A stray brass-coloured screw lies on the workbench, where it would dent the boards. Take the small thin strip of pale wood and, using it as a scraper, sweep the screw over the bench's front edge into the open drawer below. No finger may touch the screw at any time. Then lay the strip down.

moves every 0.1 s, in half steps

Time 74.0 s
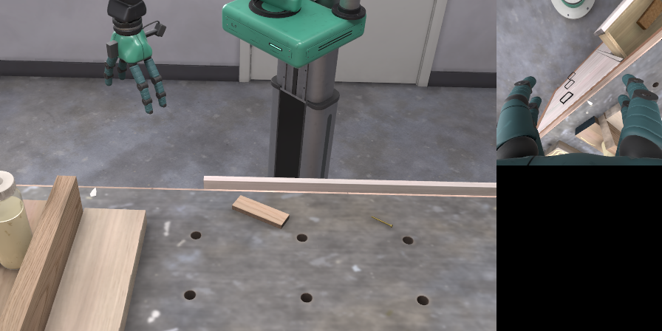C540 R440698545500600500570500429126t518426647i518574647m482574647r482426647e479590592

hold
R506502496
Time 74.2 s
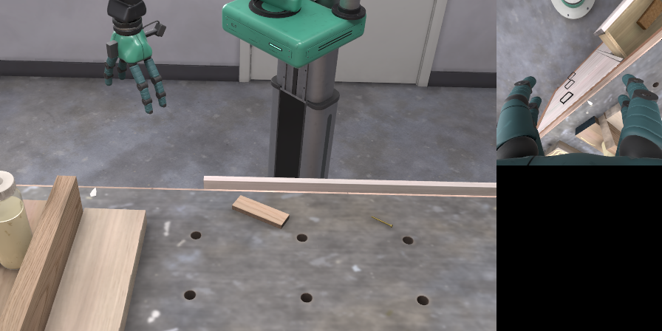C540 R440698545500600500570500429126t518426647i518574647m482574647r482426647e479590592

R515504488500498500500
R534510472499496502500
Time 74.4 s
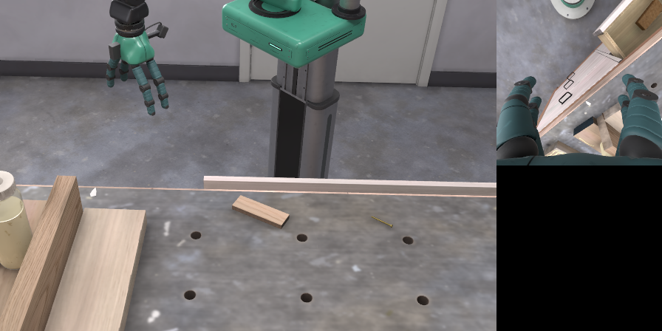C540 R442698544500600500571500430126t518426647i518574647m482574647r482426647e480591592

R555516456497494501500
R572520444497492503500
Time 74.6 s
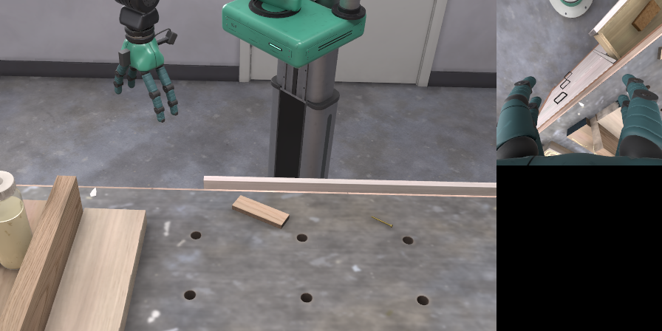C540 R447699540499600499572500431126t518426647i518574647m482574647r482426647e482591589

R581522436497490503500
R586524434497490503500
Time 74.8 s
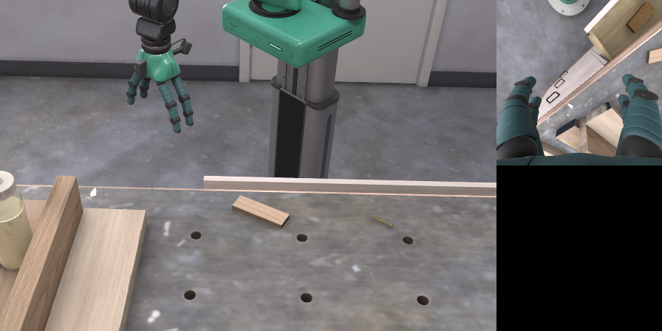C540 R455702534498600498574500433126t518426647i518574647m482574647r482426647e487592586

R587526432497490503500
R585528431495490502500
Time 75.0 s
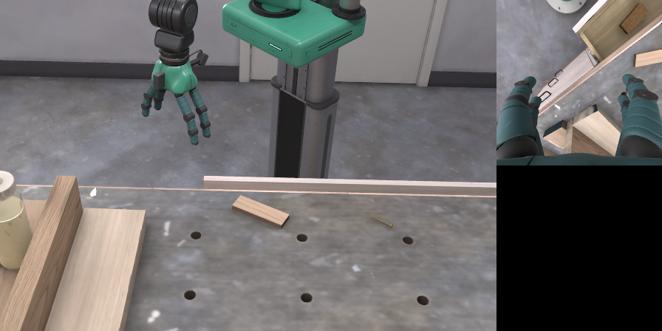C540 R464704527497600497577501436126t518426647i518574647m482574647r482426647e491593581

R587530432496490500500
R587530432496490500500
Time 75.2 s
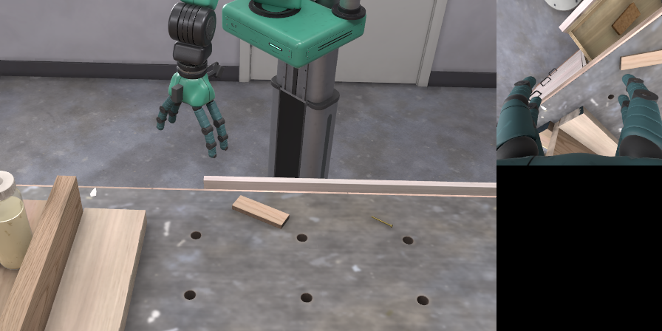C540 R475708518496600495580500439126t518426647i518574647m482574647r482426647e496596576

R585530433497490503500
R585534433497490503500
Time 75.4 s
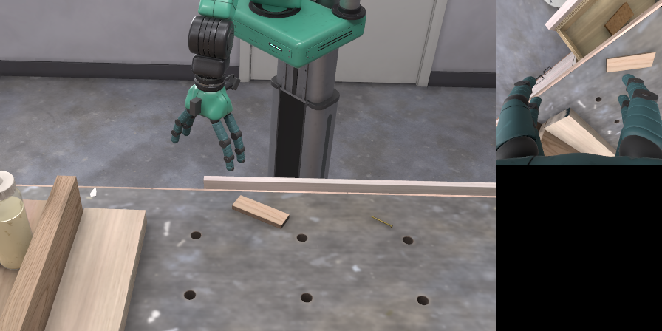C540 R482711513496600495581501442126t518426647i518574647m482574647r482426647e500599572

R585536433495490502500
R582540435496490500500
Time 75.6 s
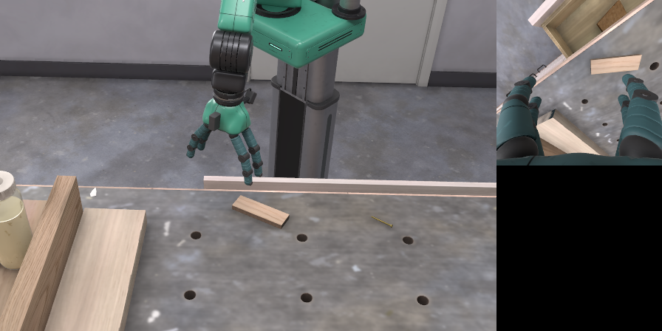C540 R493715504495600493584501445126t518426647i518574647m482574647r482426647e505603567

R579544436496490500500
R572550444496492500500
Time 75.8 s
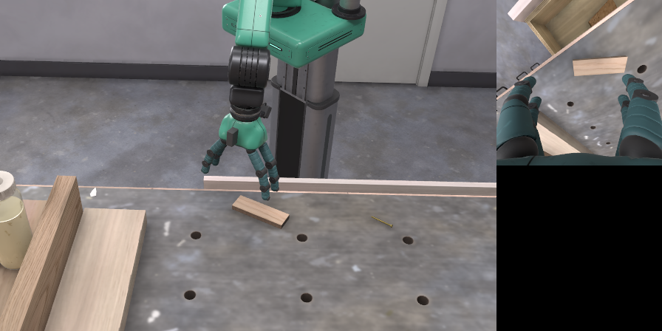C540 R501720498495599492586500448126t518426647i518574647m482574647r482426647e510608562

R560552454495492502500
R540544468
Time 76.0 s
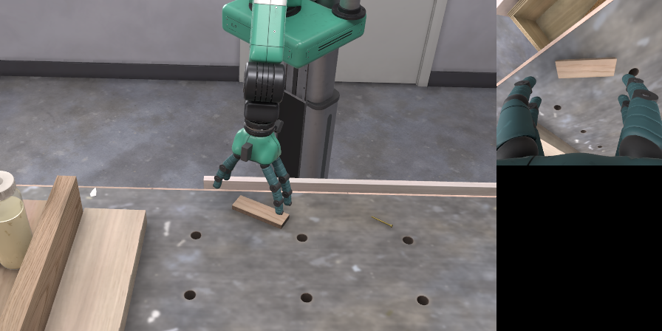C540 R507725493494599490587501450126t518426647i518574647m482574647r482426647e514613558

R521534484497496501500
R507520494
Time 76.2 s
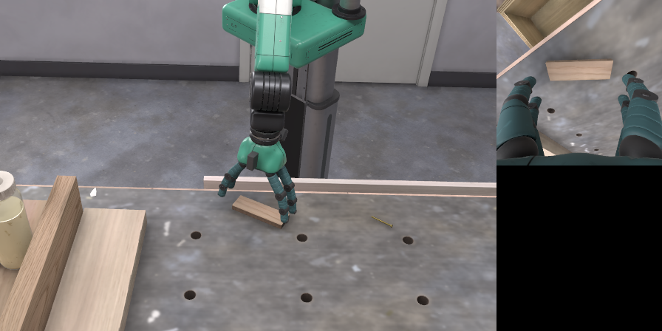C540 R508729492494599489587500451126t518426647i518574647m482574647r482426647e515617556

R503510499
R500504500
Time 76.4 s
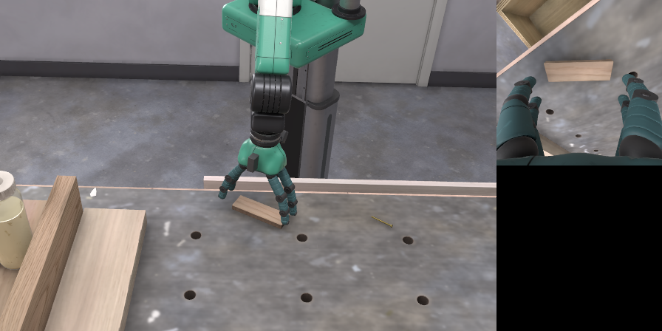C540 R509729492494599489587500451126t518426647i518574647m482574647r482426647e516617556

hold
hold
R500500500
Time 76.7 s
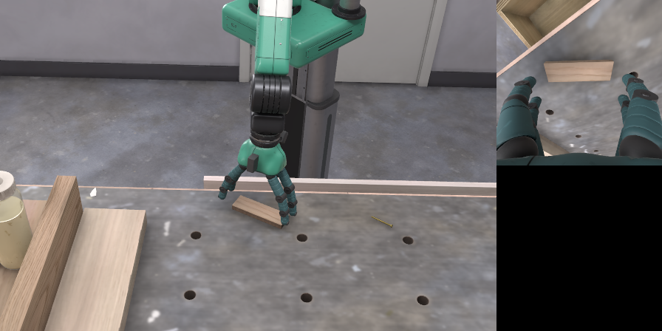C540 R509729492494599489587500451126t518426647i518574647m482574647r482426647e515618556

R500508500
R498518499
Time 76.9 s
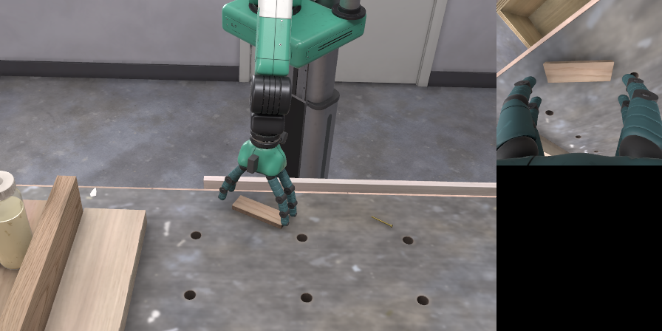C540 R509730492494599489587500451126t518426647i518574647m482574647r482426647e515618556

R498528499
R498532499
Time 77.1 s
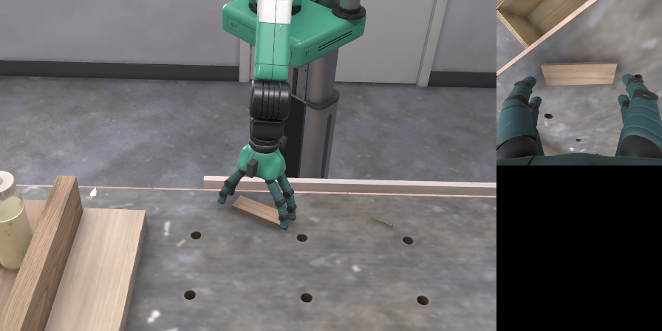C540 R508733492494599489587500451126t518426647i518574647m482574647r482426647e515620555

R500530500
R500522500
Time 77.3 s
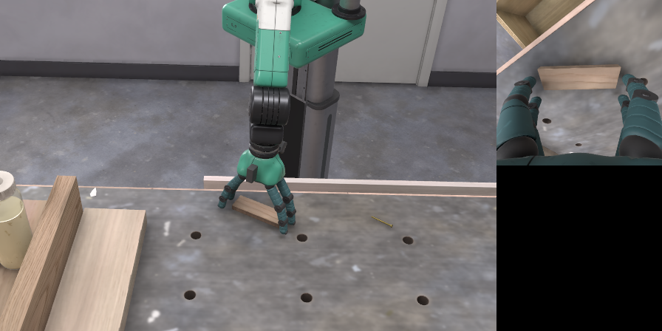C540 R508736492494599489587500451126t518426647i518574647m482574647r482426647e515622554

hold
R500504500
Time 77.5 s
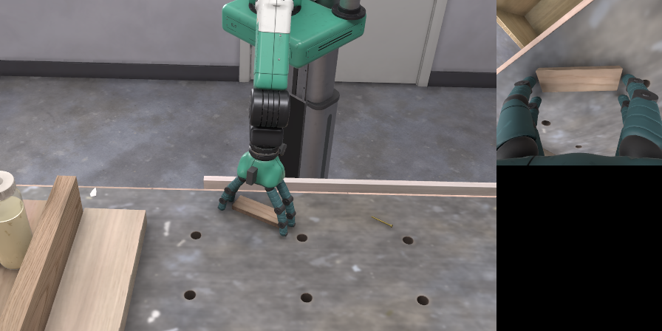C540 R508737492494599489587500451126t518426647i518574647m482574647r482426647e515623553

hold
Rt500512500i500488500m500488500r500512500
hold
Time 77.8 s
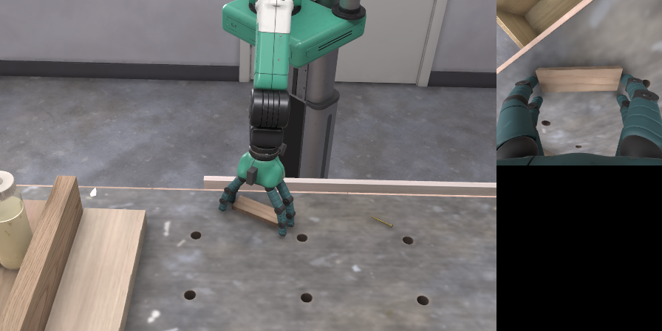C540 R508737492494599489587500451119t518432647i518568647m482567647r482433647e515623553

Rt500511500i500489500m500489500r500511500
Rt500498500i500502500m500490499r500510499
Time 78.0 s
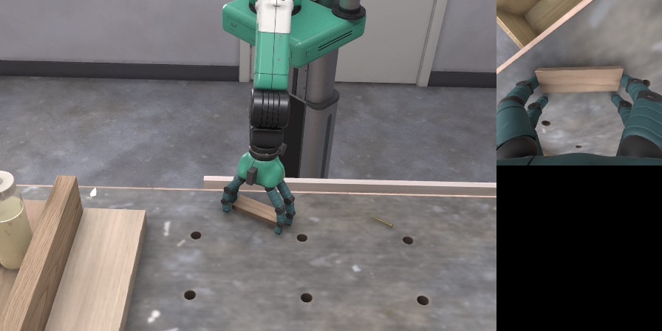C540 R508737492494599489587500451116t518435646i518567646m482561647r482439647e515623553

Rt500499501i500495501m500499500r500501500
Rt500503502i500488503m500495502r500505502
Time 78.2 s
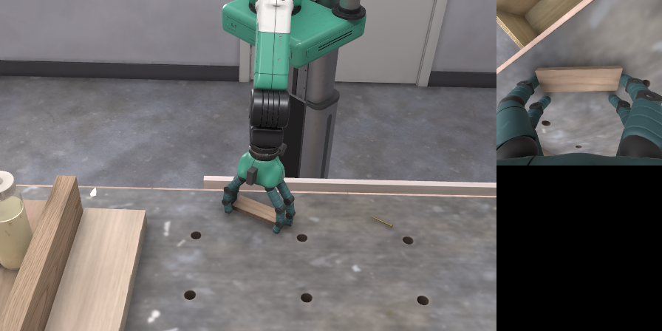C540 R508737492494599489587500451119t518433647i518567646m482557647r482443647e515623553

Rt500509502i500483503m500492502r500508502
Rt500511503i500485503m500489502r500511502
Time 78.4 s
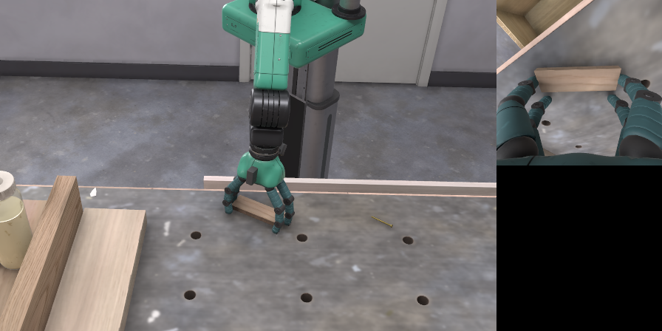C540 R508737492494599489587500451116t518433647i518564647m482554649r482446649e515623553

Rt500514502i500483502m500489500r500511500
Ri500482502m500492500r500508500
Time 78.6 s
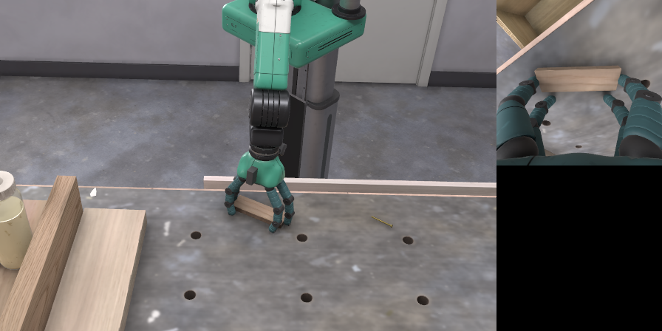C540 R508737492494599489587500451115t518434647i518565647m482547649r482453649e515623553

hold
Rm500498500r500502500
hold
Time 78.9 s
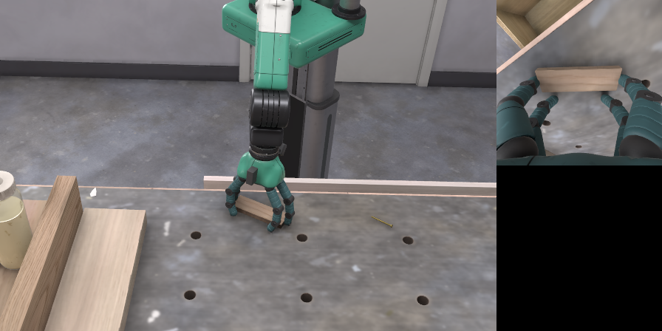C540 R508737492494599489587500451115t518434647i518565647m482544649r482456649e515623553

R501498498
R501490498500498500500
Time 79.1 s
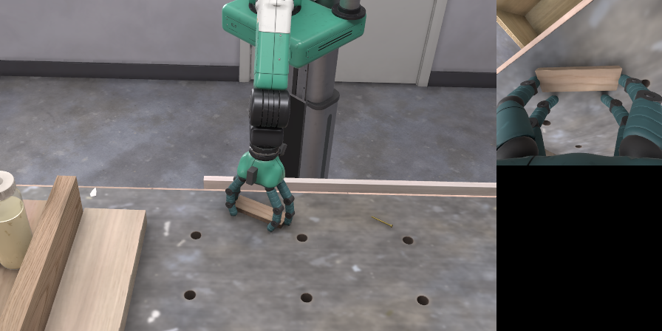C540 R508737492494599489587500451115t518434647i518565647m482544649r482456649e515623553

R508478496500494500500
R531470492500490500500
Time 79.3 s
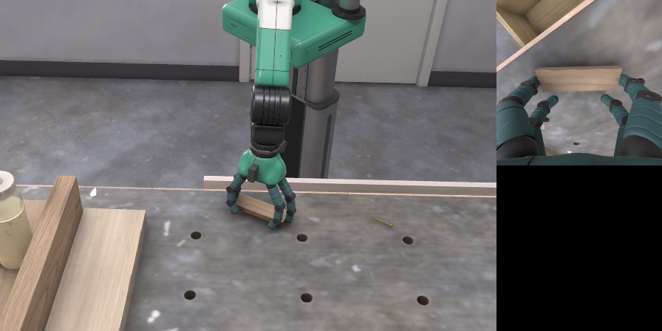C540 R509735491494599489589500454115t518434647i518565647m482544649r482456649e516621554

R555470484498486499500
R577480477498484499500
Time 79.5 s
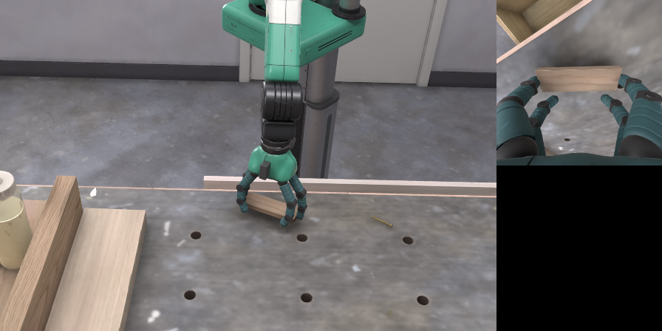C540 R514732490494599488590500457115t518434647i518565647m482544649r482456649e519620554

R584490476497482501500
R589498473499482502500
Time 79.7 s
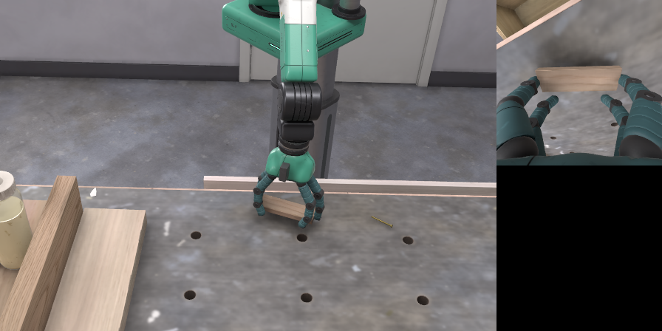C540 R525731487495599487594500465115t518434647i518565647m482544649r482456649e524621554

R591500472498482499500
R591500472498482499500
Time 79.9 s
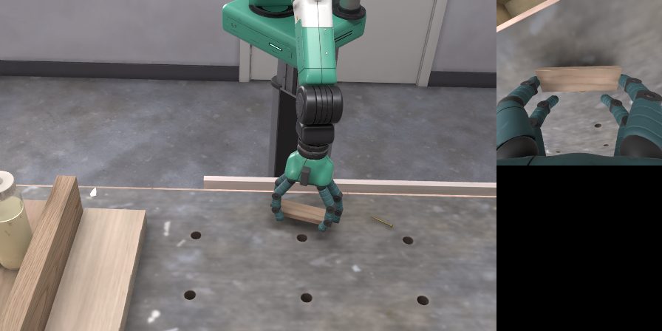C540 R532731485495599487595500469115t518434647i518565647m482544649r482456649e529623553

R593500473498482499500
R593500473497480501500
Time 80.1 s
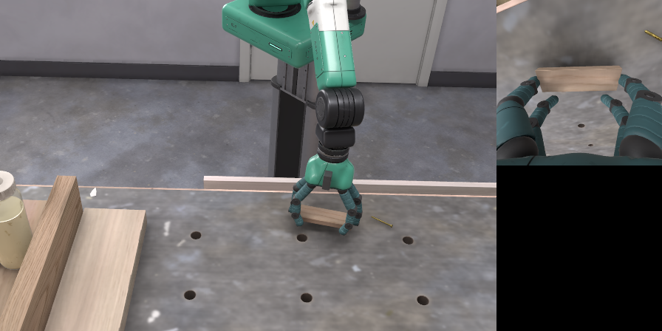C540 R544731481496599486597500477115t518434647i518565647m482544649r482456649e534626552

R596500472497480501500
R598498471498480499500
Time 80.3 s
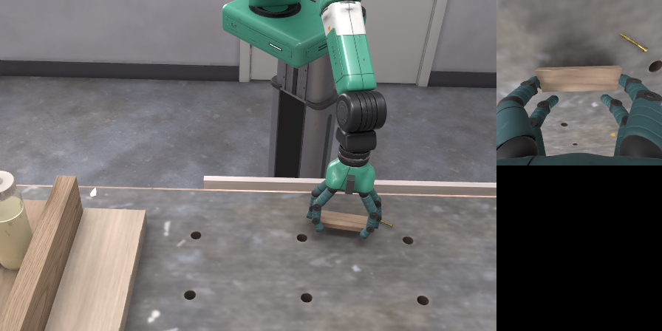C540 R552731479497599485598501482115t518434647i518565647m482544649r482456649e540630552

R600500471498480499500
R593504473498482499500
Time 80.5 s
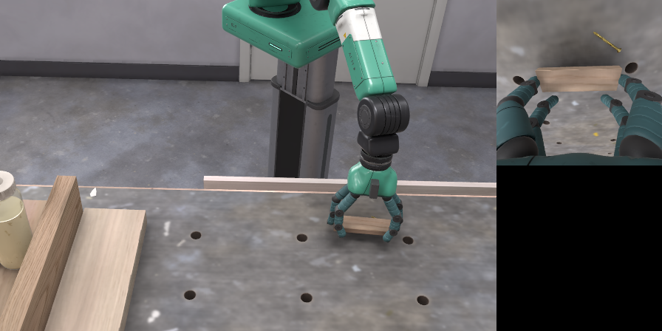C540 R565731475498599484600501491115t518434647i518565647m482544649r482456649e545635551

R582508475498484499500
R556510482498488499500
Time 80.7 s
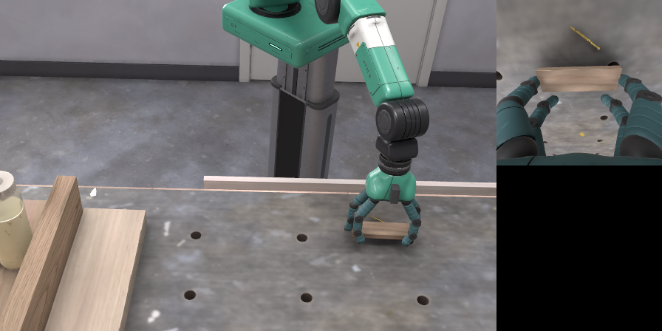C540 R573732473499599483600500497115t518434647i518565647m482544649r482456649e550642551

R534510489498492499500
R515506495498496499500
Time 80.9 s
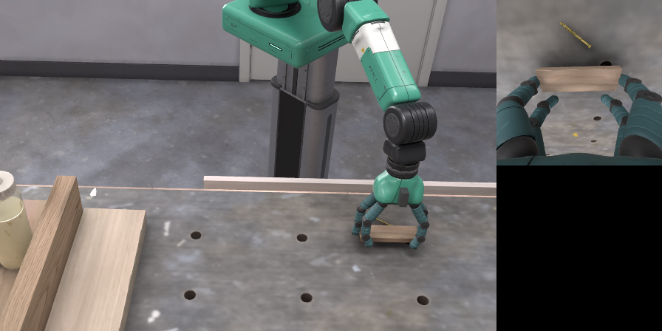C540 R576733472500599483600500499115t518434647i518565647m482544649r482456649e552646551

hold
hold
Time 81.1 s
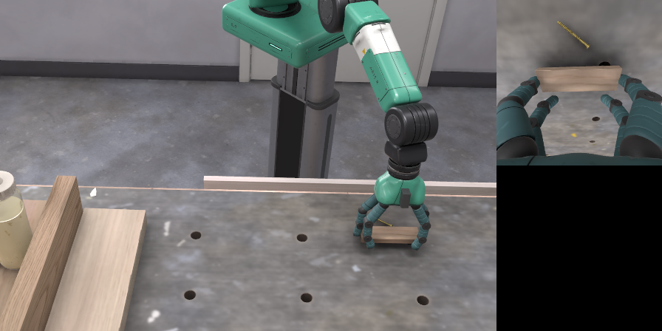C540 R576733472500598483600500499115t518434647i518565647m482544649r482456649e552647550

hold
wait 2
R500510504
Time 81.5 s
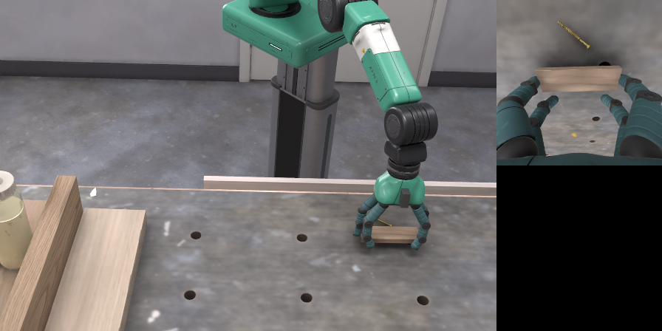C540 R576733472500598483600500499115t518434647i518565647m482544649r482456649e552647551

R500520513
R499522521
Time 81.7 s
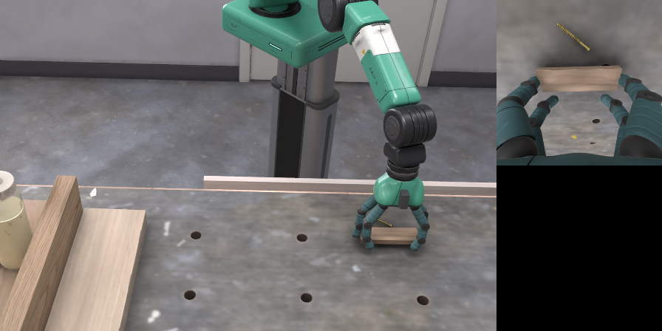C540 R576735473500598483600500499115t518434647i518565647m482544649r482456649e552646551

R500514528
R499506536502500501500
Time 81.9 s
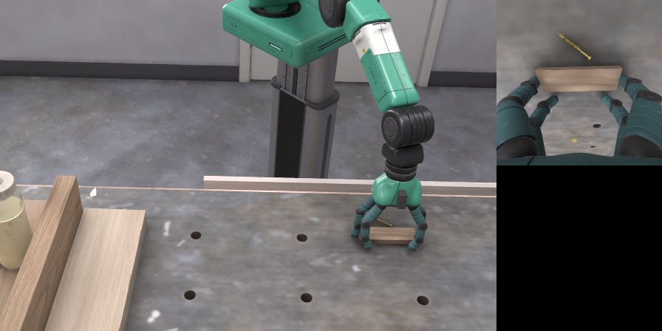C540 R576737476500598483600500499115t518434647i518565647m482544649r482456649e552643551

R500502540
R501502549504500500500
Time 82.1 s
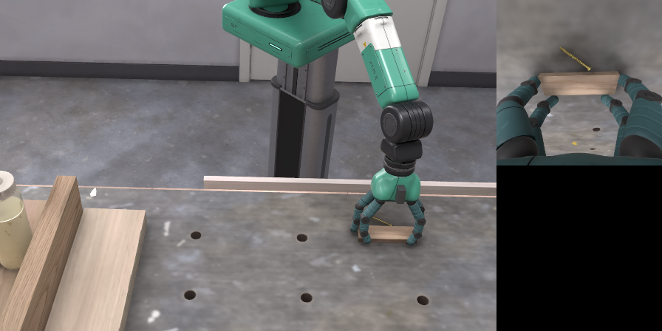C540 R576737480499599483600500499115t518434647i518565647m482544649r482456649e553639553

R501504560
R502502569503500499500
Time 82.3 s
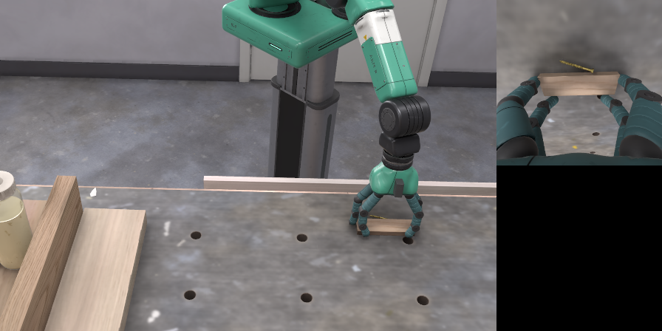C540 R576737486500599484600500499115t518434647i518565647m482544649r482456649e553634555

R503502573504500500500
R502500569
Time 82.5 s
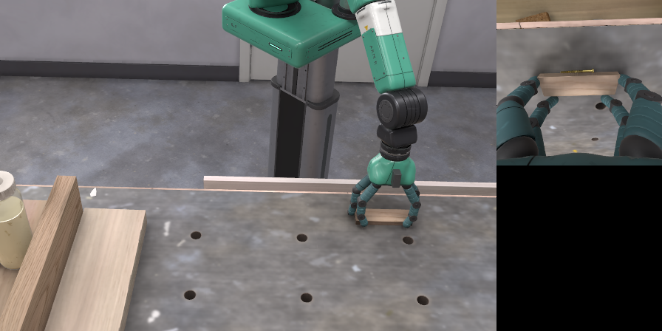C540 R576737492500599485600500499115t518434647i518565647m482544649r482456649e554628557

R501502560
R501502549503500499500
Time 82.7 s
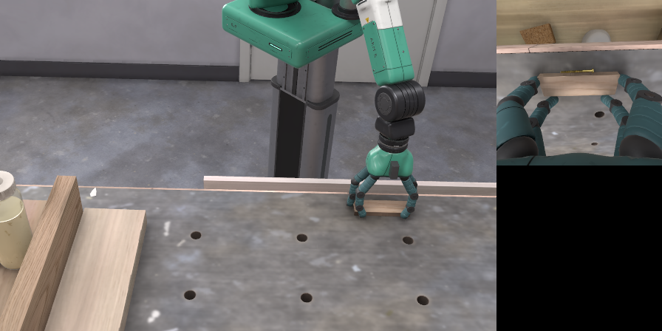C540 R576737498500599486600500499115t518434647i518565647m482544649r482456649e554624560

R500502540
R499500532502500501500
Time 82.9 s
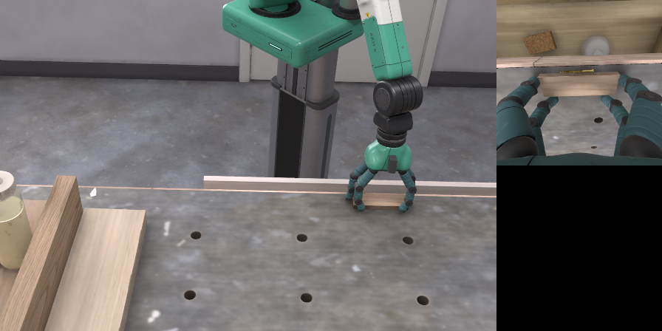C540 R576737504500599487600500499115t518434647i518565647m482544649r482456649e555621561

R499500525502500501500
R501500515
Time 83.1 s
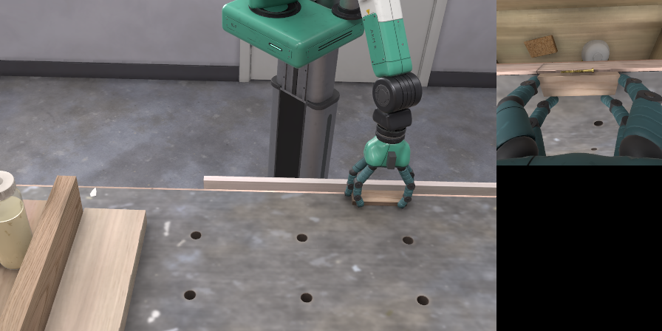C540 R576737507500599487600500499115t518434647i518565647m482544649r482456649e555619562

hold
hold
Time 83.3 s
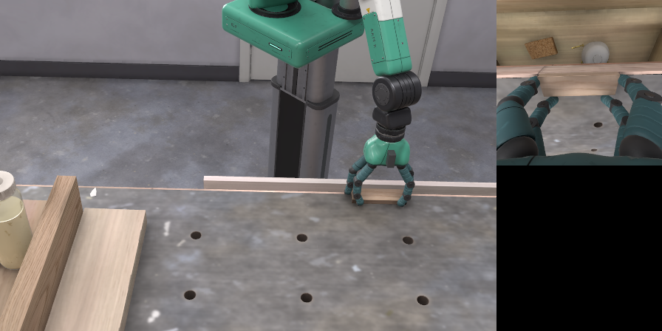C540 R576737508500599488600500499115t518434647i518565647m482544649r482456649e555619562

hold
hold
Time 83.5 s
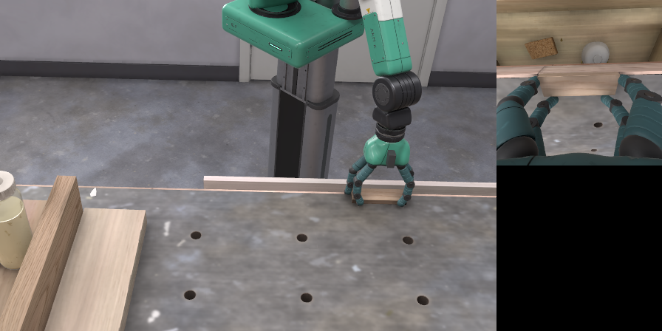C540 R576737508500599488600500499115t518434647i518565647m482544649r482456649e555619562

hold
hold
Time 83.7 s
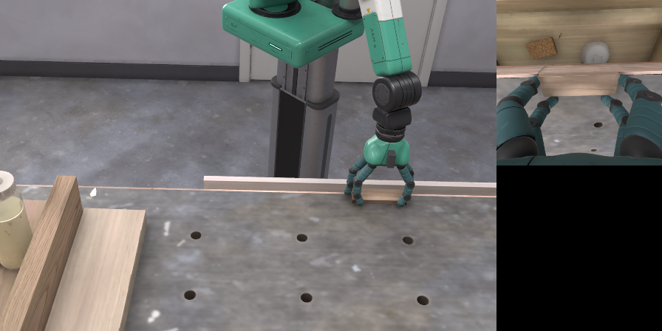C540 R576737508500599488600500499115t518434647i518565647m482544649r482456649e555619562

hold
hold
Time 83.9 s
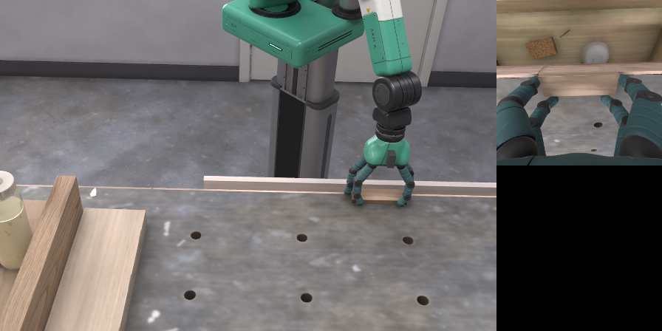C540 R576737508500599488600500499115t518434647i518565647m482544649r482456649e555619562

R500498487
R500496472
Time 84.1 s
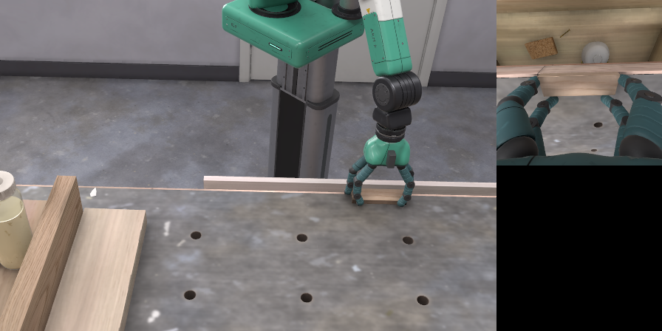C540 R576737507500599488600500499115t518434647i518565647m482544649r482456649e555620562

R499496451
R499498440
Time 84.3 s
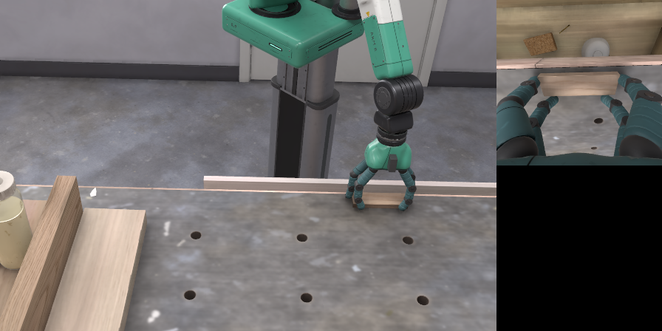C540 R576737503500599488600500499115t518434647i518565647m482544649r482456649e554622560

R499502446
R499506461
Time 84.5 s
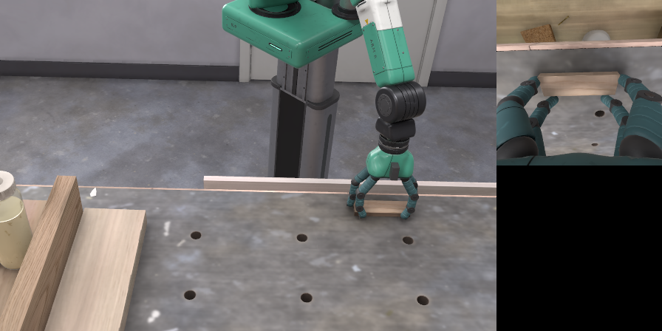C540 R576737497500599488600500499115t518434647i518565647m482544649r482456649e554626558

R501504481
R500502494
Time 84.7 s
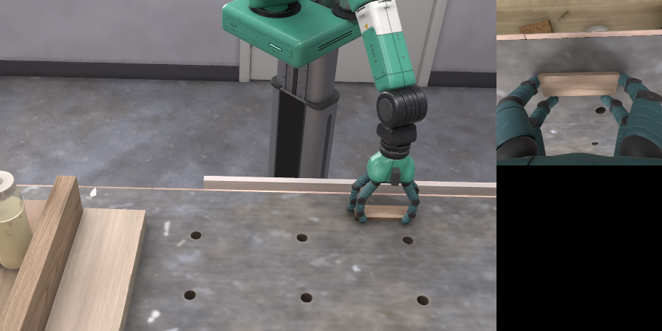C540 R576737494500599488600500499115t519434647i518565647m482544649r482456649e554628557

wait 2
Rt500506502i500491502
Rt500499500i500500501
Rt500498500i500502500m500502500r500498500
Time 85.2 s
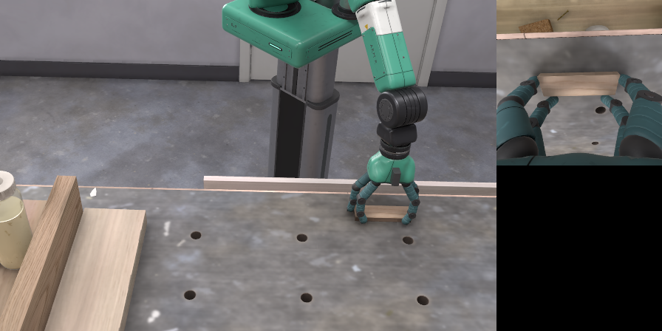C540 R576737494500599488600500499118t519432647i518566647m482544649r482456649e554628557

Rt500496499i500504500m500505500r500495500
Rt500493499i500508500m500518500r500482500
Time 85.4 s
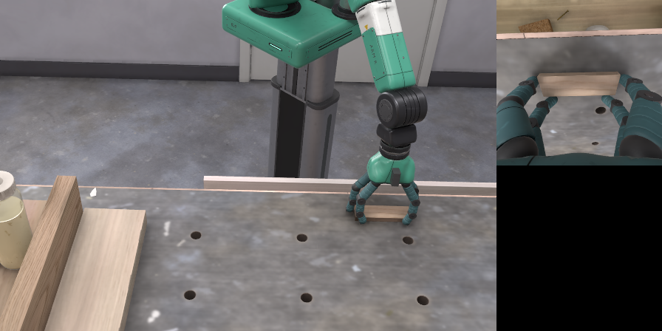C540 R576738494500599488600500499122t519430646i518569646m482547649r482453649e554628557

Rt500491499m500526499r500474499
Rt500495500i500504500m500523498r500477498
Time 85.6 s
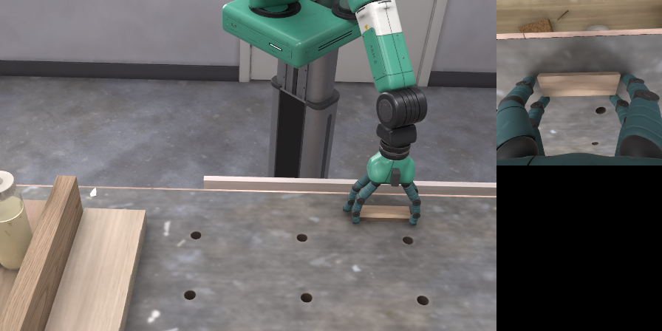C540 R576738494500599488600500499126t519424646i518575646m482565649r482435649e554629557

Rt500499501m500514498r500486498
Rt500502501
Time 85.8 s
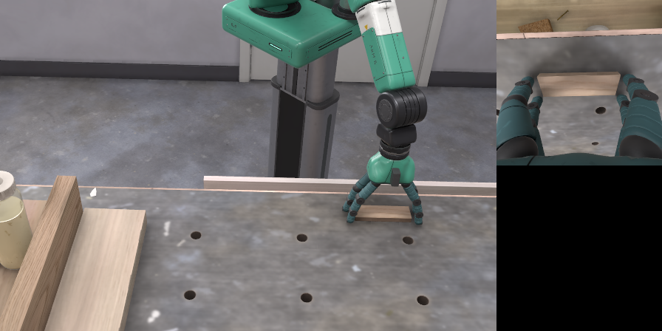C540 R576738494500599488600500499126t519423646i518575646m482572648r482428648e554628557

Rt500502501m500502499r500498499
R500494500
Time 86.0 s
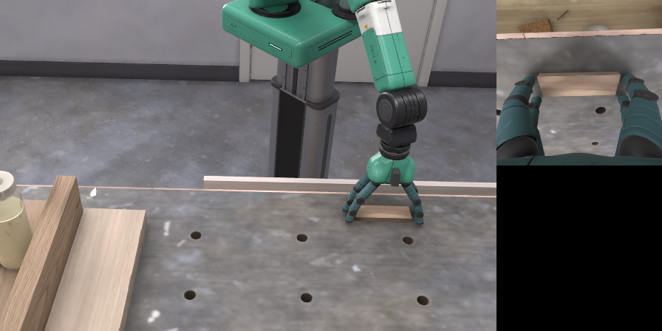C540 R576737494500599488600500499126t519425647i518574647m482573647r482427647e554628557

R500482500t500501500
R499464508502500501500
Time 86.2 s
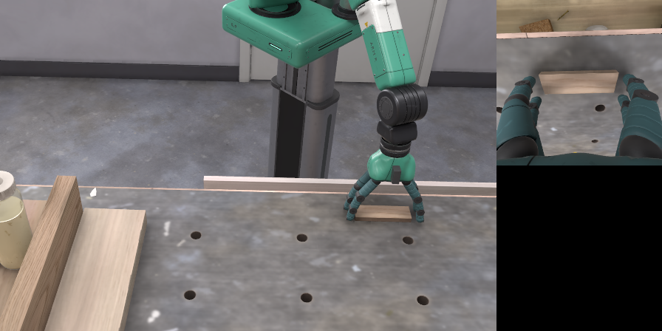C540 R576735494500599488600500499126t519426647i518574647m482573647r482427647e554627557

R500444523508500501500
R502432535513500500500
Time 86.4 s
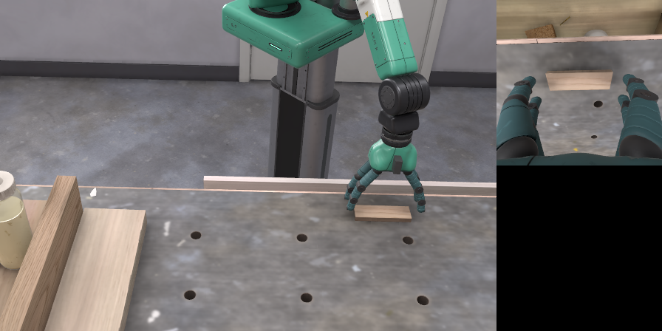C540 R576731496500599490600500499126t519426647i518574647m482573647r482427647e553623559

R501430543515500499500
R501442539513500499500
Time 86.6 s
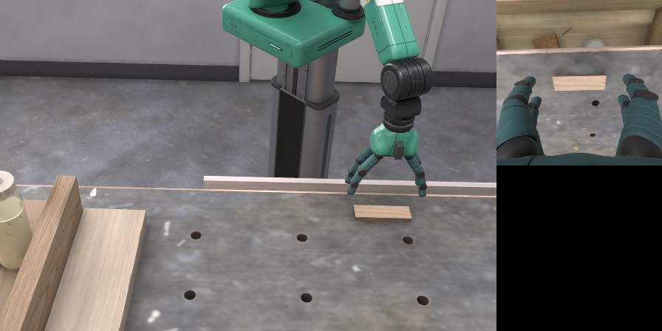C540 R576722502500600496600500499126t519426647i518574647m482573647r482427647e552618562

R500458528511500500500
R501480515
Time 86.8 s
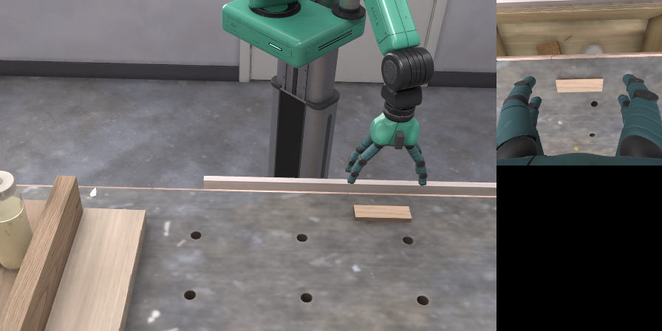C540 R576719504500600498600500499126t519426647i518574647m482573647r482427647e552615564

R500492504
hold
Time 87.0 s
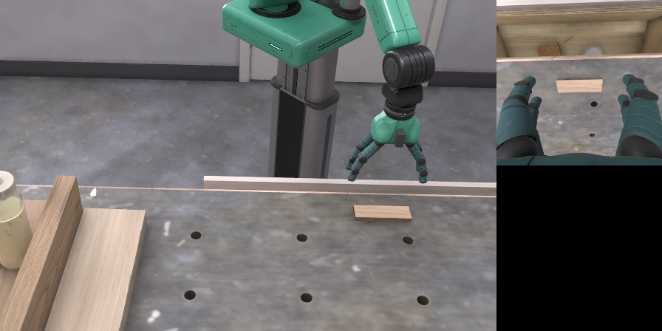C540 R576718505500600499600500499126t519426647i518574647m482573647r482427647e552614564

R500500500
hold
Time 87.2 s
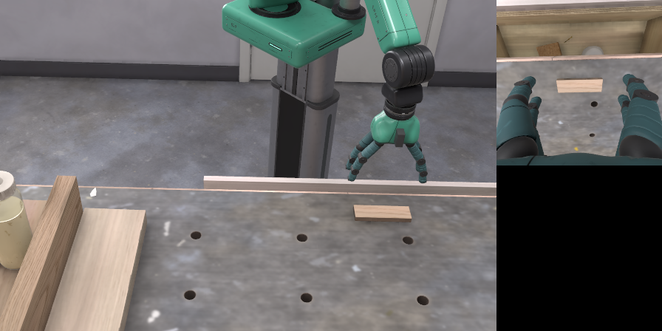C540 R576717505500600499600500499126t519426647i518574647m482573647r482427647e552614564

hold
hold
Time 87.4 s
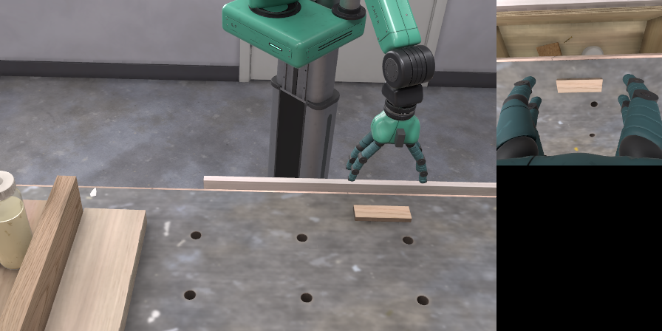C540 R576717505500600499600500499126t519426647i518574647m482573647r482427647e552614564

hold
hold
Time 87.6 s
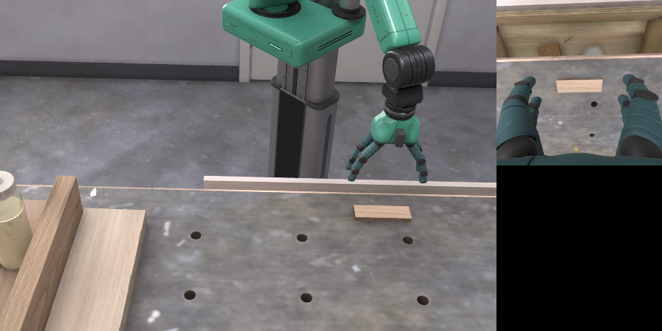C540 R576717505500600499600500499126t519426647i518574647m482573647r482427647e552614564

done
